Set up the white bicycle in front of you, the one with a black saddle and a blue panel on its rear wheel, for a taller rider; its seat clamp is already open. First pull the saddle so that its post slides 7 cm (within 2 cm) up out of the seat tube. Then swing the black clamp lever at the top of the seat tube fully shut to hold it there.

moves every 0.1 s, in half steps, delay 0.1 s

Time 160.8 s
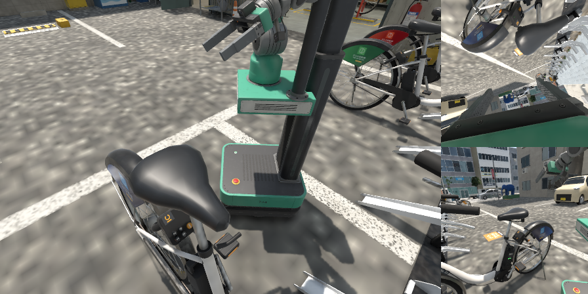C542 R493549397422546458541488410110e544490505

hold
R501508490497504495500
R499518471495508486500
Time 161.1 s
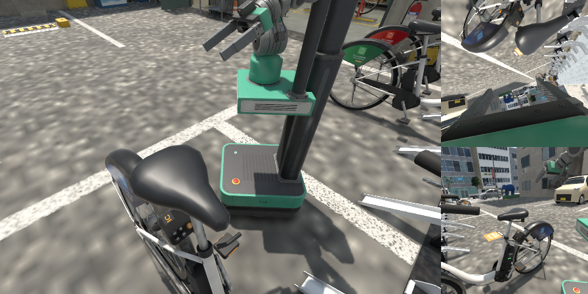C542 R493549397422546458541488410110e544490505

R501532449492516475500
R502544430488520466500
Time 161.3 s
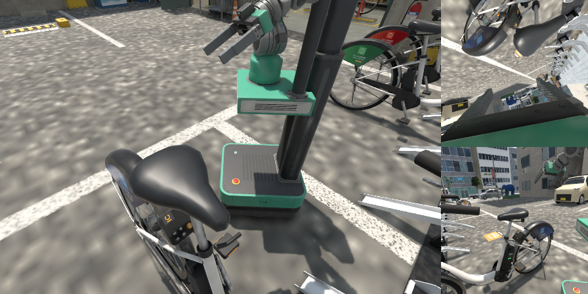C542 R493552394423550460537484409110e545490502

R503552418486524459500
R502554414484524457500
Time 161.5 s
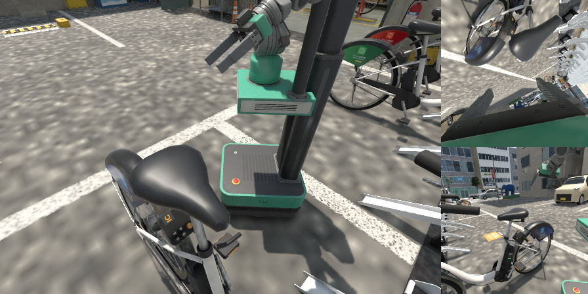C542 R493556386427557464527476407110e547489494

R504552414484526459500
R504552412484526459500
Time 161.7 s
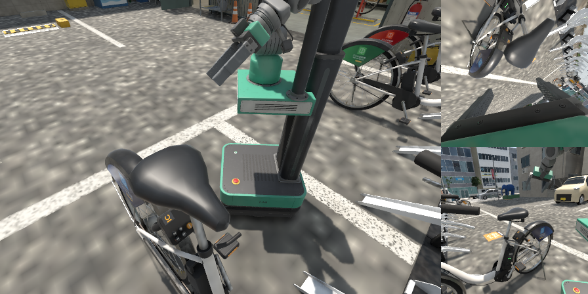C542 R493562378432566467515468406110e548489485

R505552410484524459500
R504552412484524457500
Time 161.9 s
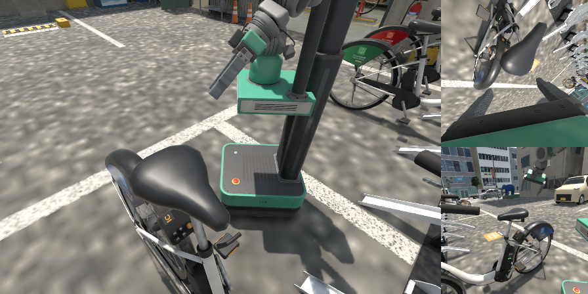C542 R494567369439573470501462407110e548491475

R504550412484524457500
R504550412484524457500
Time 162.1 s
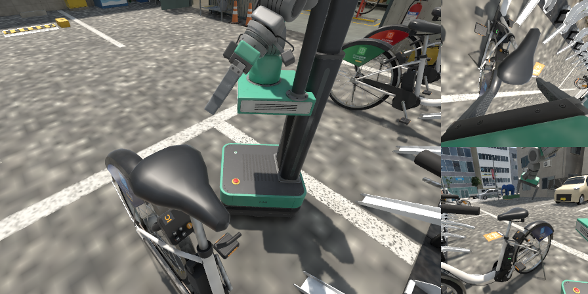C542 R494572361447580471488459410110e547493467

R507550411482524458500
R507550411482524458500
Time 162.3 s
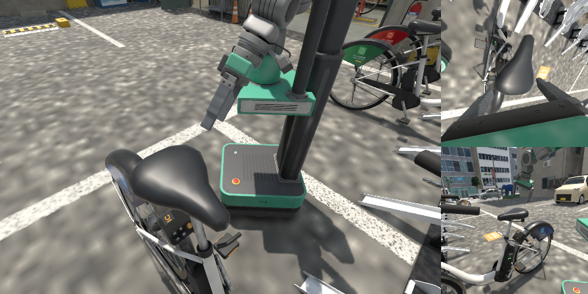C542 R494577352457585471474457414110e545496459

R507550411482524458500
R505552408484524457500
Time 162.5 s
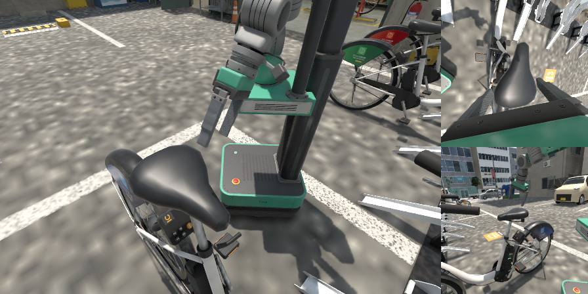C542 R495583341469590469457457420110e540501449

R506550413485522461500
R504548420486520465500
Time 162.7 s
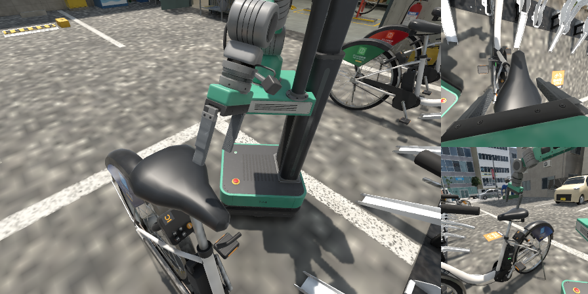C542 R496587334476592467448460425110e538504445

R502540436488514474500
R502530453491510481500
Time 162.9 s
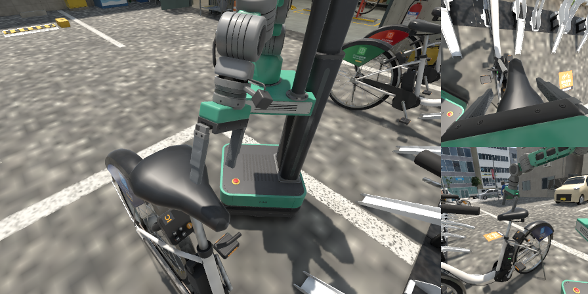C542 R496592327484592465439463430110e534510439

R502518469492506490500
R502508484495502495500
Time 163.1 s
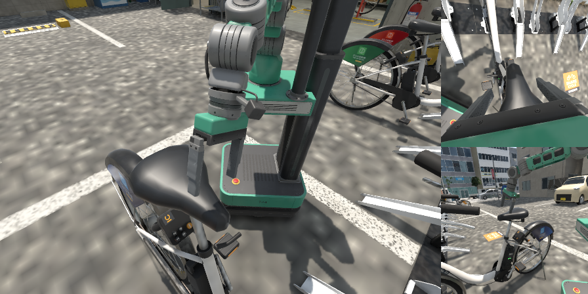C542 R496595323488592464434465433110e532514435

hold
hold
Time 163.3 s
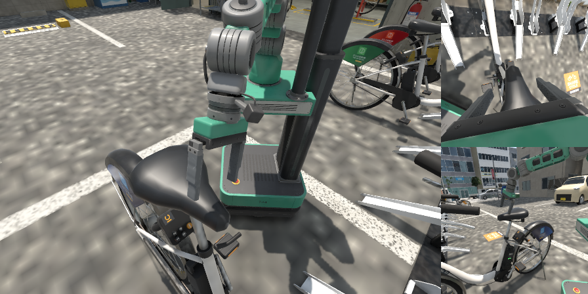C542 R496596321488592463434465434110e531515434

hold
R499522489
R496544476500502500495
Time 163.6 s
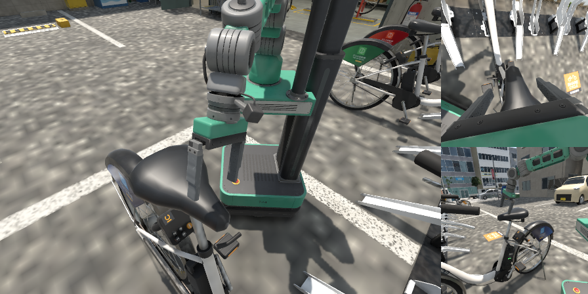C542 R496596321489592462434465434110e530516434

R494568467500502500500
R493572465498502499484
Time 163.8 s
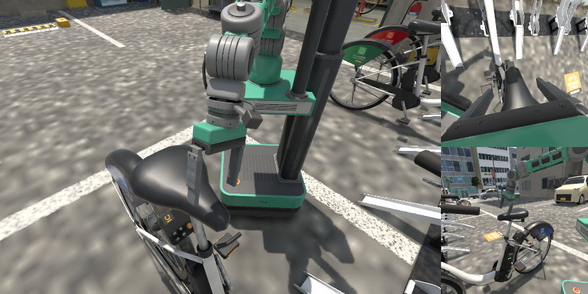C542 R496600319489592463433465434110e530518432

R492570469
R493562473498500499490
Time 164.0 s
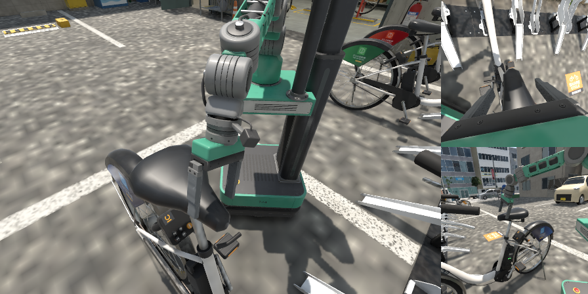C542 R495608315489592462433465435095e529526427

R494542482
R497524489
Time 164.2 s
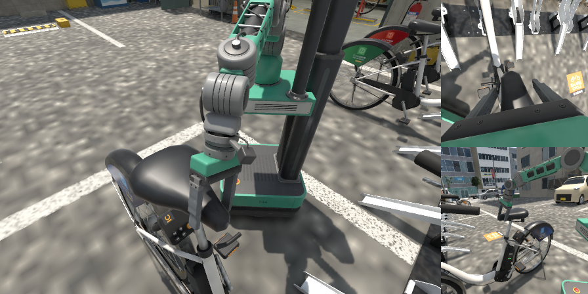C542 R494613313489592462433465435089e528528425

hold
R501504498
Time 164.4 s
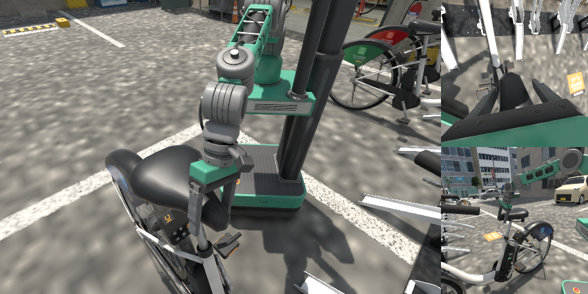C542 R494616312489592462433465435089e528531424

hold
R500500500500500500460
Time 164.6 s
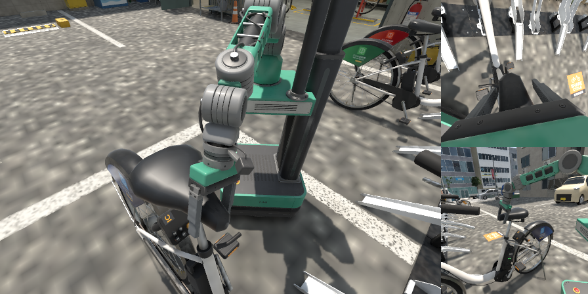C542 R494616312489592462433465435089e528531424

R500500500500500500460
R499500502500500500460
hold
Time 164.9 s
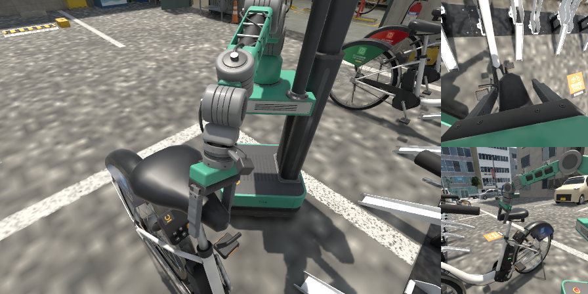C542 R494617312489592462433465435089e528531424

hold
R500498500500500500460
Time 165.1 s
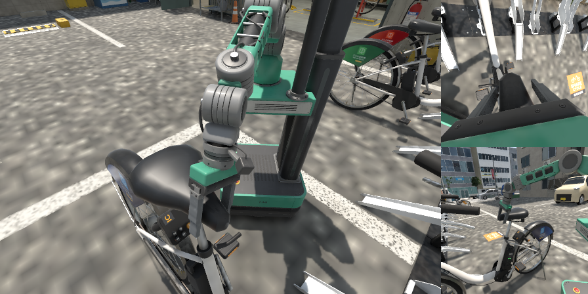C542 R494617312489592462433465435075e528531424

R500498500500500500460
R497496497499500502460
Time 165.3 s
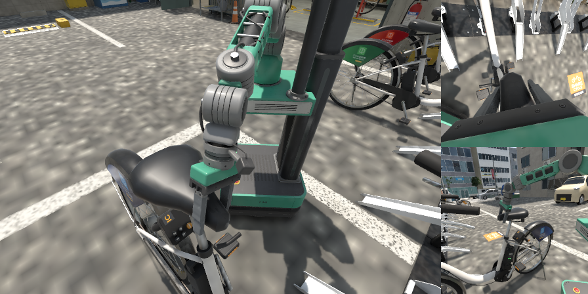C542 R494617312489592462433465435065e528531424

R495496495499500502490
R495496495499500502490
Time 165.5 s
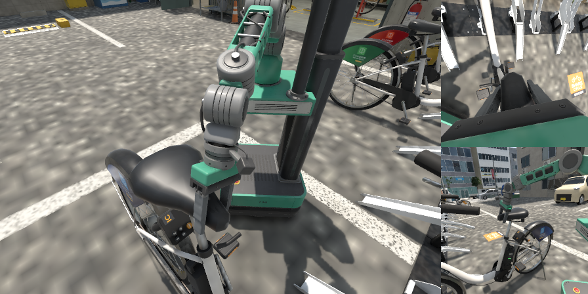C542 R494617312489592463433465435065e528531424

R495494495498500499490
R495490497
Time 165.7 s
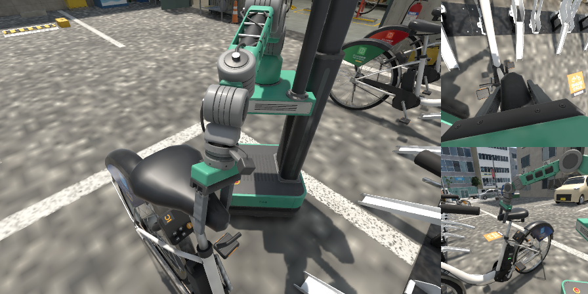C542 R494617312488592463433465435065e528531424

R494482498
R491468504
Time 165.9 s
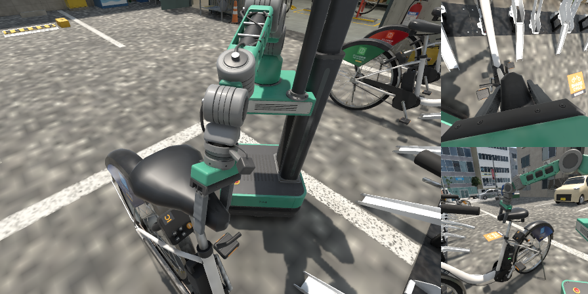C542 R494617312489592462433465435065e528531424

R487450509
R481430516
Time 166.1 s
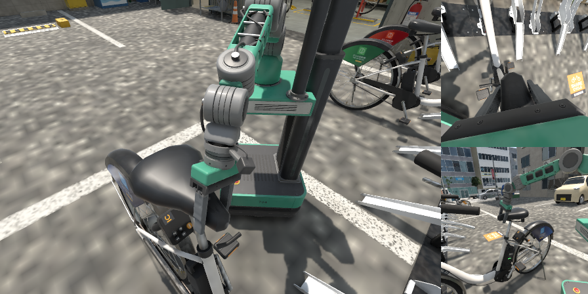C542 R494617312489592462433465435065e528530425

R480414522
R477412523
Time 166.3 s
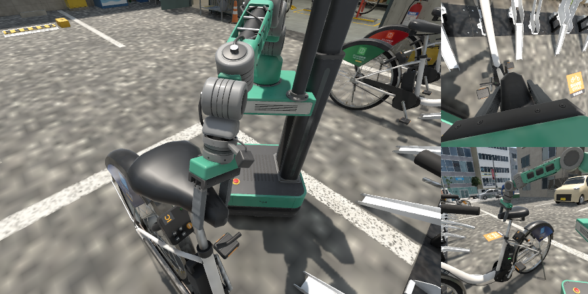C542 R493613314489592462433465435065e528528426

R478416521
R478424519
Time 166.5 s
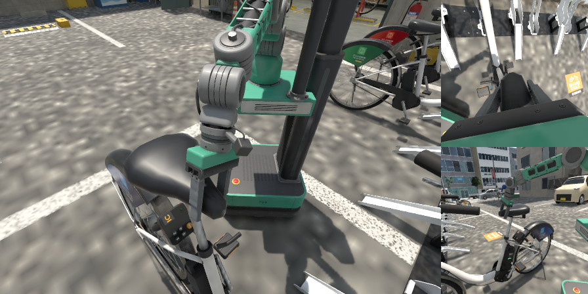C542 R492607315489592462433464435065e528525428

R481436516
R484446512
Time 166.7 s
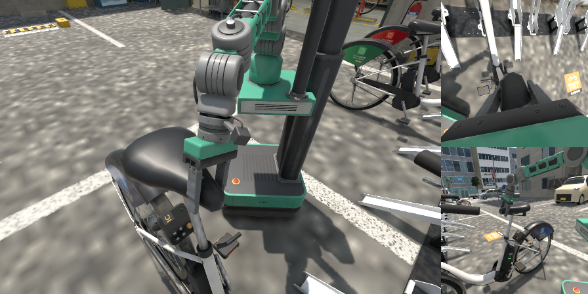C542 R491603317489592462433464435065e528522430

R485454509
hold
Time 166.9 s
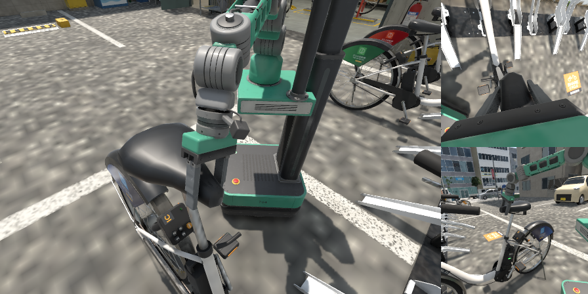C542 R491601318489592462433464435065e527521431

R491466504
hold
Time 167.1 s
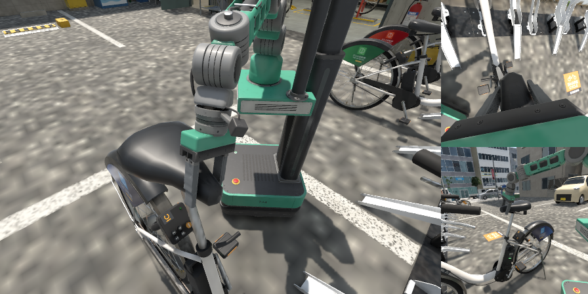C542 R489601319489592462433464435065e527520431

R497468497
R502468494
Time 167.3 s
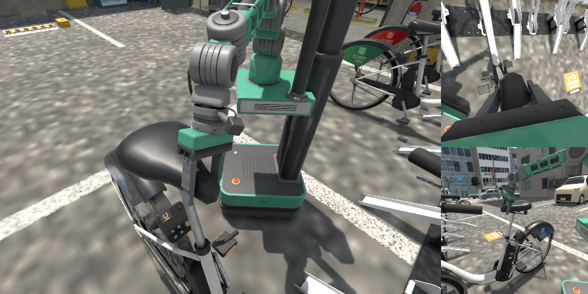C542 R489601319489592462433465435065e527520432

R504468491
R507468489499500502530
hold
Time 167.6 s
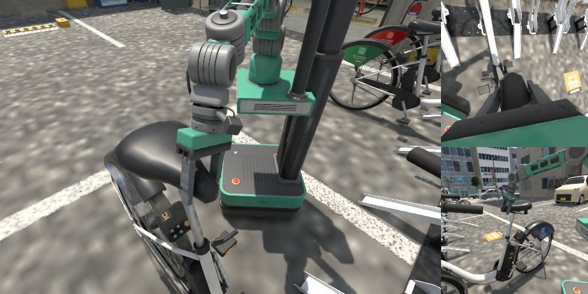C542 R488601320489592462433465435065e527520432

R509468490
hold
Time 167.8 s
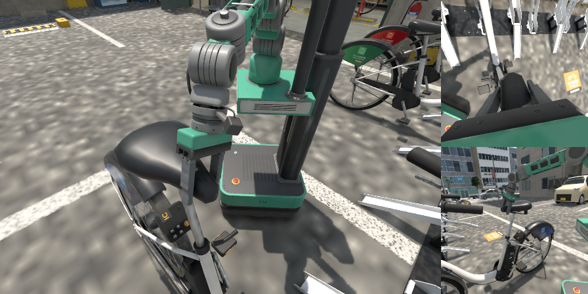C542 R488601320489592462433465435065e527520432

R505478497
R495504503
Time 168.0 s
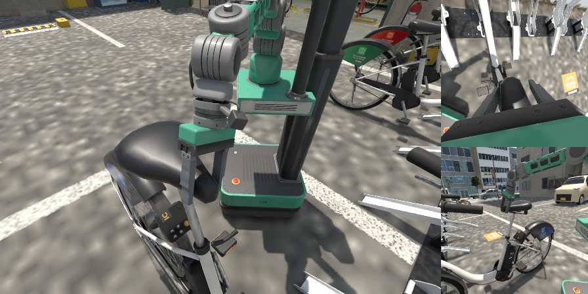C542 R490596318488591460434463435077e528519432

R493502502
R495498505
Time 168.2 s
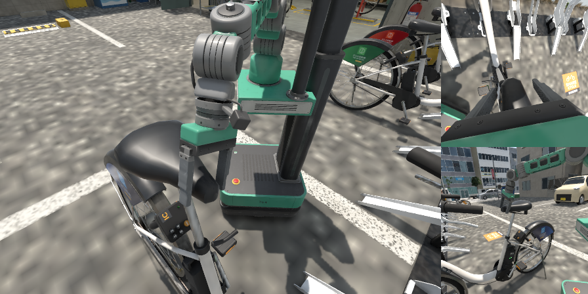C542 R490597318488592462433464435095e528520431

R505500495500500500515
R525498482499500502500
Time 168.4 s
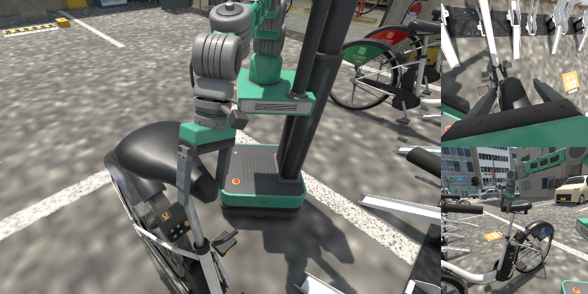C542 R489597318488592462433464435095e527520431

R555500471501500504500
R583504468500502508500
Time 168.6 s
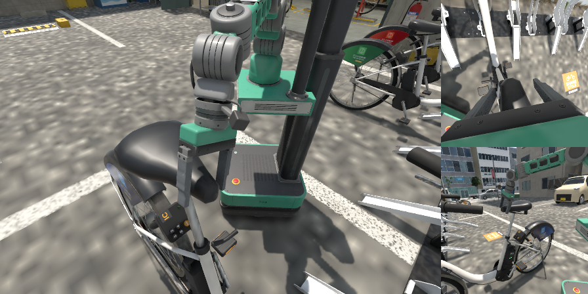C542 R491597317488592462433464435095e528521431

R597516478499502510488
R596532498496504514500
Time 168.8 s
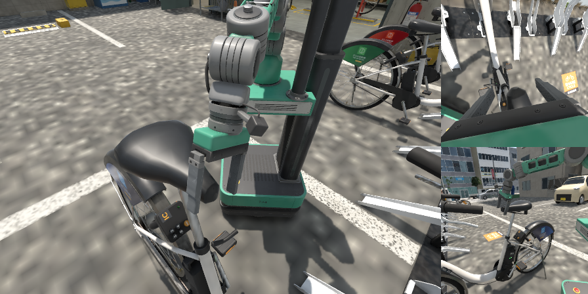C542 R498597314486591462434462435109e532522428

R581550523496504514460
R564568540499504512460
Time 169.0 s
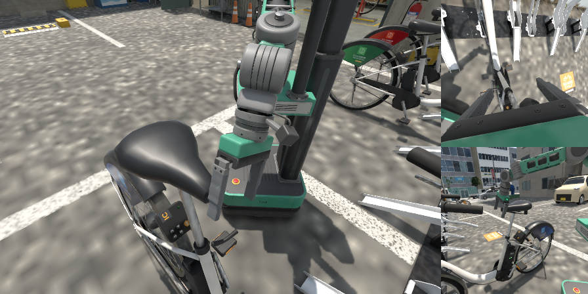C542 R508600313481590461435459436109e538520428

R543584540499502510460
R523598529500502508460
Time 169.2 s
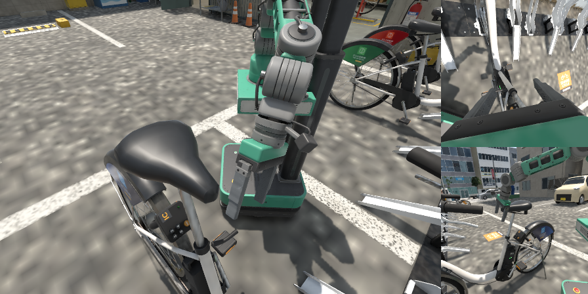C542 R515606316477589461436456437091e543518430

R507604514498502506460
R495608505498502506460
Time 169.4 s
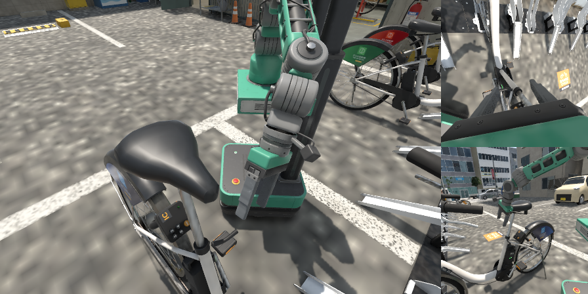C542 R518618320473588461437453438069e545520429

R486608496498500506460
R485610494499500504460
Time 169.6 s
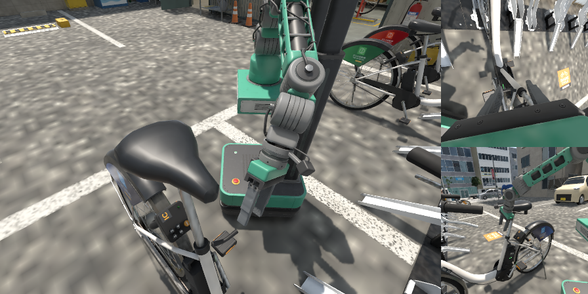C542 R517629320471587461437452439051e546525426

R486602492499500502460
R488588491500500500463
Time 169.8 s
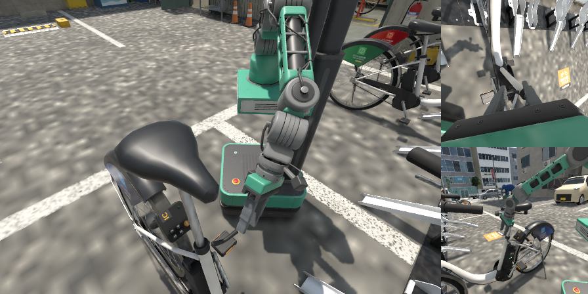C542 R516637319470587461438451439037e545529424

R492572492
R493554494
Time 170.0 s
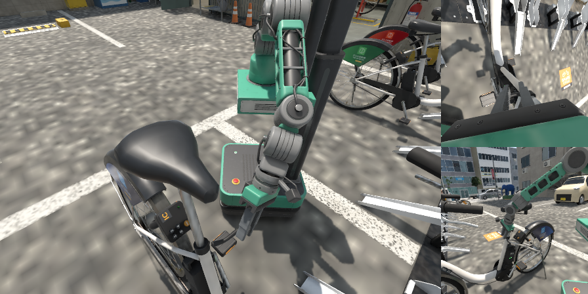C542 R514648318470587461438451438015e544537420

R497534497
hold
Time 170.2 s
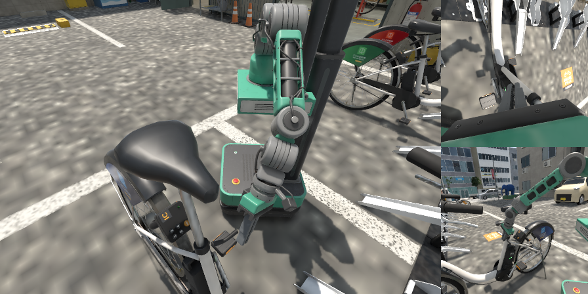C542 R514653318470587461438451439000e544540419

hold
hold
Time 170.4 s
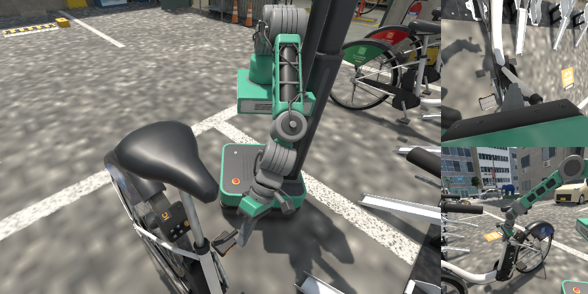C542 R514654318470587461438451438000e544541419

R500500500
R498504499
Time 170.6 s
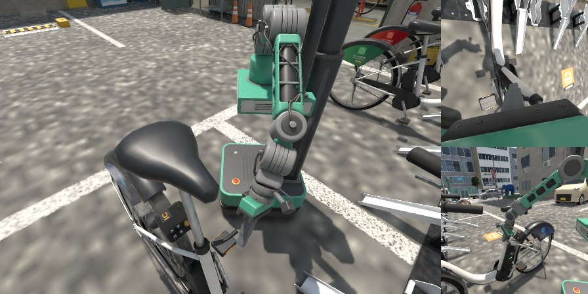C542 R514654318470587461438451439000e544541419

R492520506
R484536512
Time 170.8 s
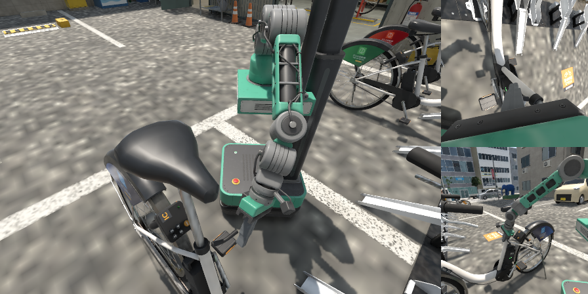C542 R514655318470587461438451439000e544541418

R479544524
R480536528
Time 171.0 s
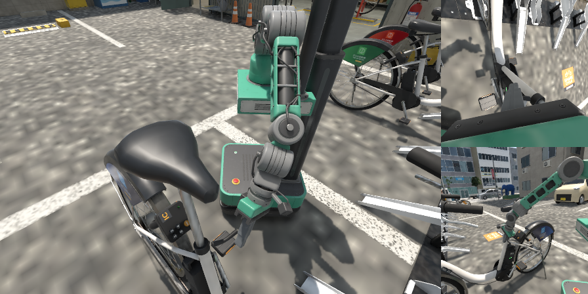C542 R512658319470587461438451439000e543542418

R484526537
R485520542
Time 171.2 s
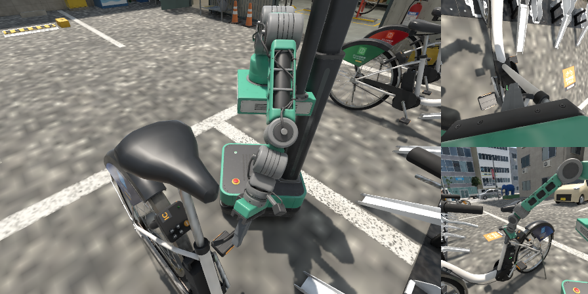C542 R510662321470587461438451439000e542543418

R480518544
R472520544
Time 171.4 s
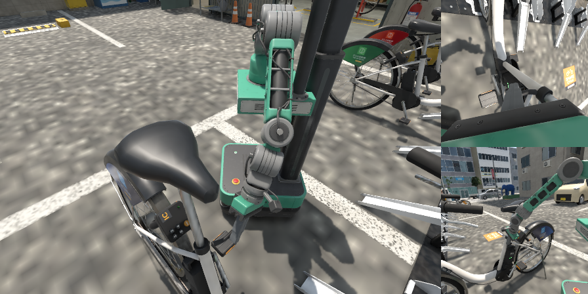C542 R509664326470587461438451439000e540541420

R463520538
R454520533
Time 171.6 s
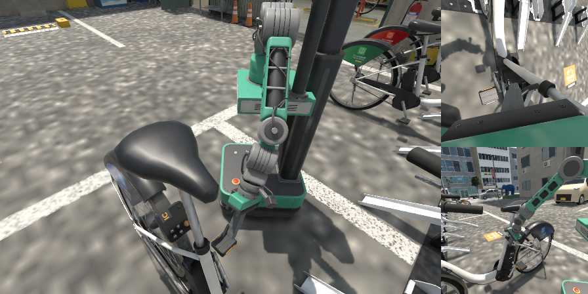C542 R507665329470587460438451439000e539540420

R449516522
R447514513
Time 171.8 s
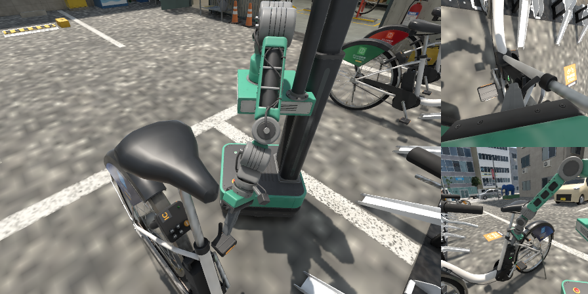C542 R502668333471587461438451438000e537540421

R447510505
R453508496
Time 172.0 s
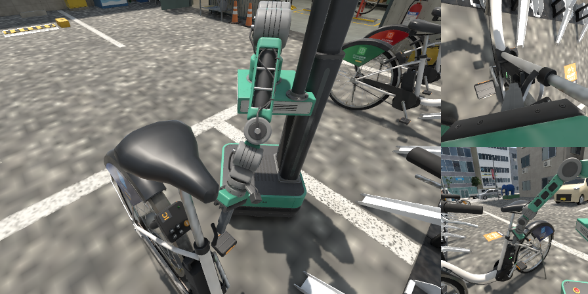C542 R497669334471587461438451438000e534541421

R463504492
R474504495
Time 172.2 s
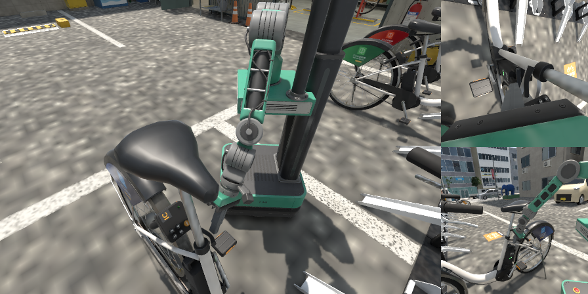C542 R491670334471587461438451438000e530543421

R485500496
hold
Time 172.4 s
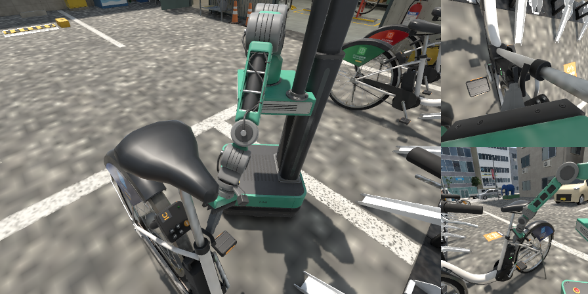C542 R489670333471587461438451438000e529544421

R496500499
hold
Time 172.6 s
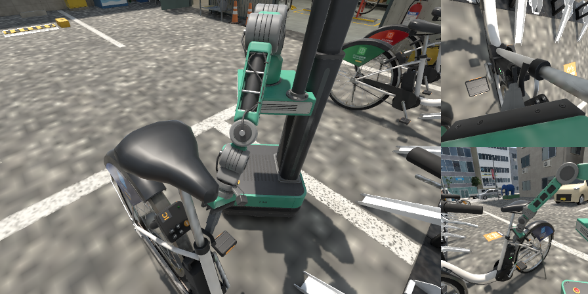C542 R489671333471587461438451438000e529544421

hold
R512496516500500500515
R531490531501500498540
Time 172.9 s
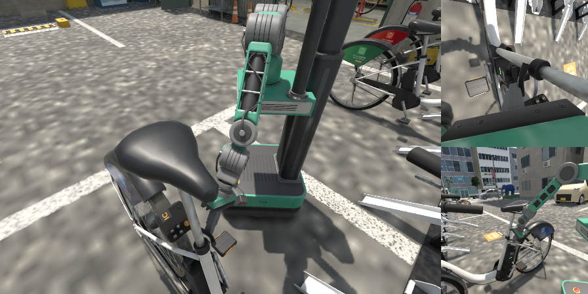C542 R490671334471587461438452438000e529543421

R558474548503500497540
R575458555506500493540
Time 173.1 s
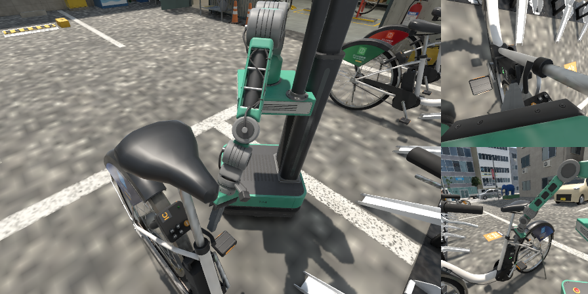C542 R493669337471587461438452438001e530541422

R583440553508500492540
R585428545511500490540
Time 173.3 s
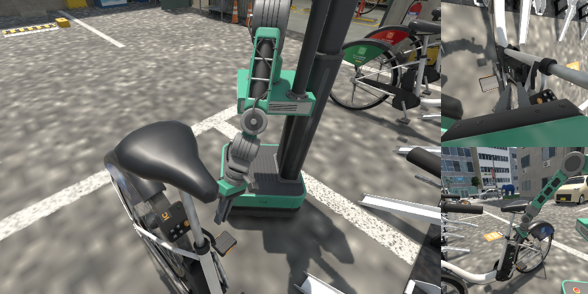C542 R500665343473589462437454437019e533535424

R579422531511500490540
R571420523511500490540
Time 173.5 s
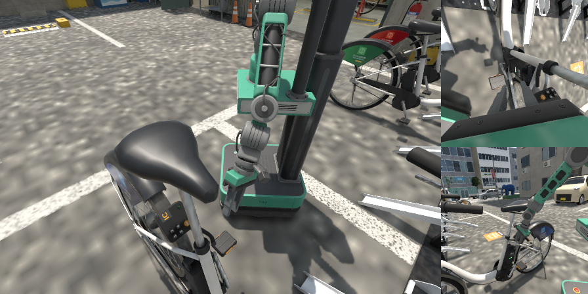C542 R509658347476591465435458436037e537527428

R556432515508500492540
R545446510506500493540
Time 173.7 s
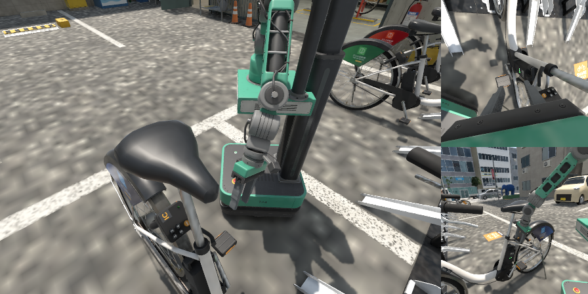C542 R515650348478592468434462435055e540521432

R528464505505500495540
R516476502503500497540
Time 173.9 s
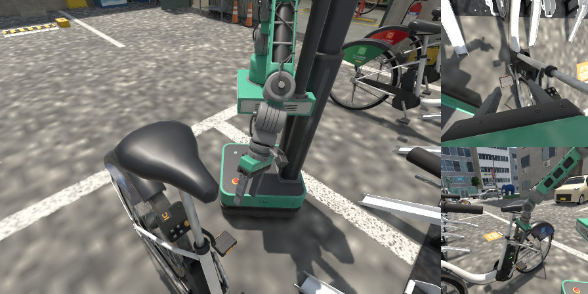C542 R519645349480593469434464434073e542517435

R506490500502500499532
R502496501500500500500
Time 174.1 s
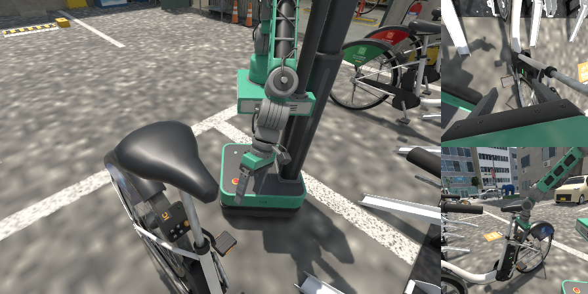C542 R520643349481593470433465434091e543515436

hold
hold
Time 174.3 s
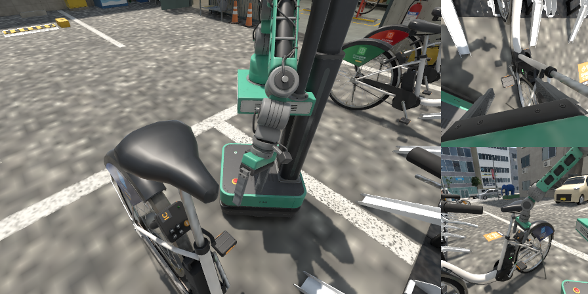C542 R520643349481593470433465434109e543515436

hold
hold
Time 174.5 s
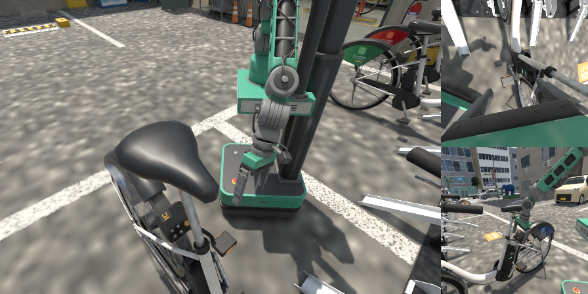C542 R520643349481593470433465434110e543515436

hold
hold
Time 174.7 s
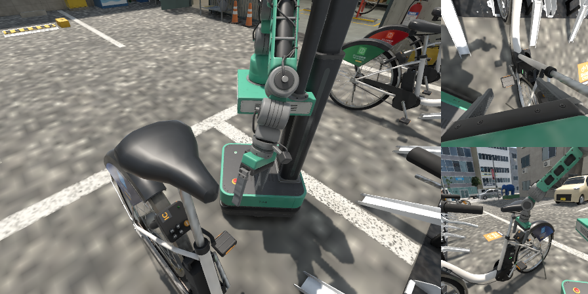C542 R520643349481593470433465434110e543515436

hold
hold
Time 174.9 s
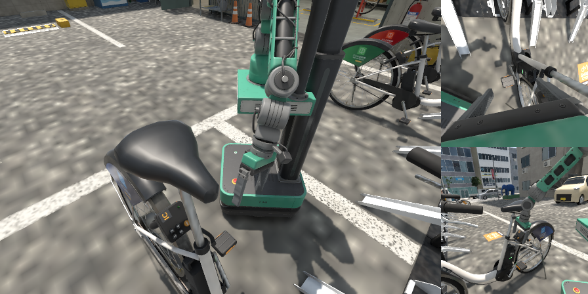C542 R520643349481593470433465434110e543515436

hold
hold
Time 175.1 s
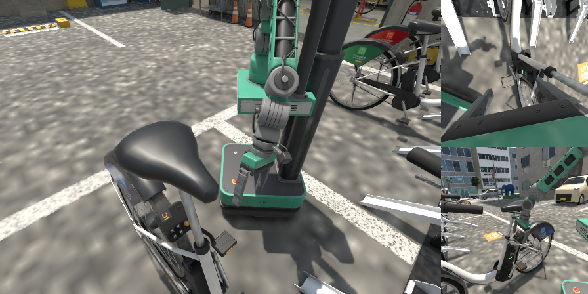C542 R520643349481593470433465434110e543515436

done
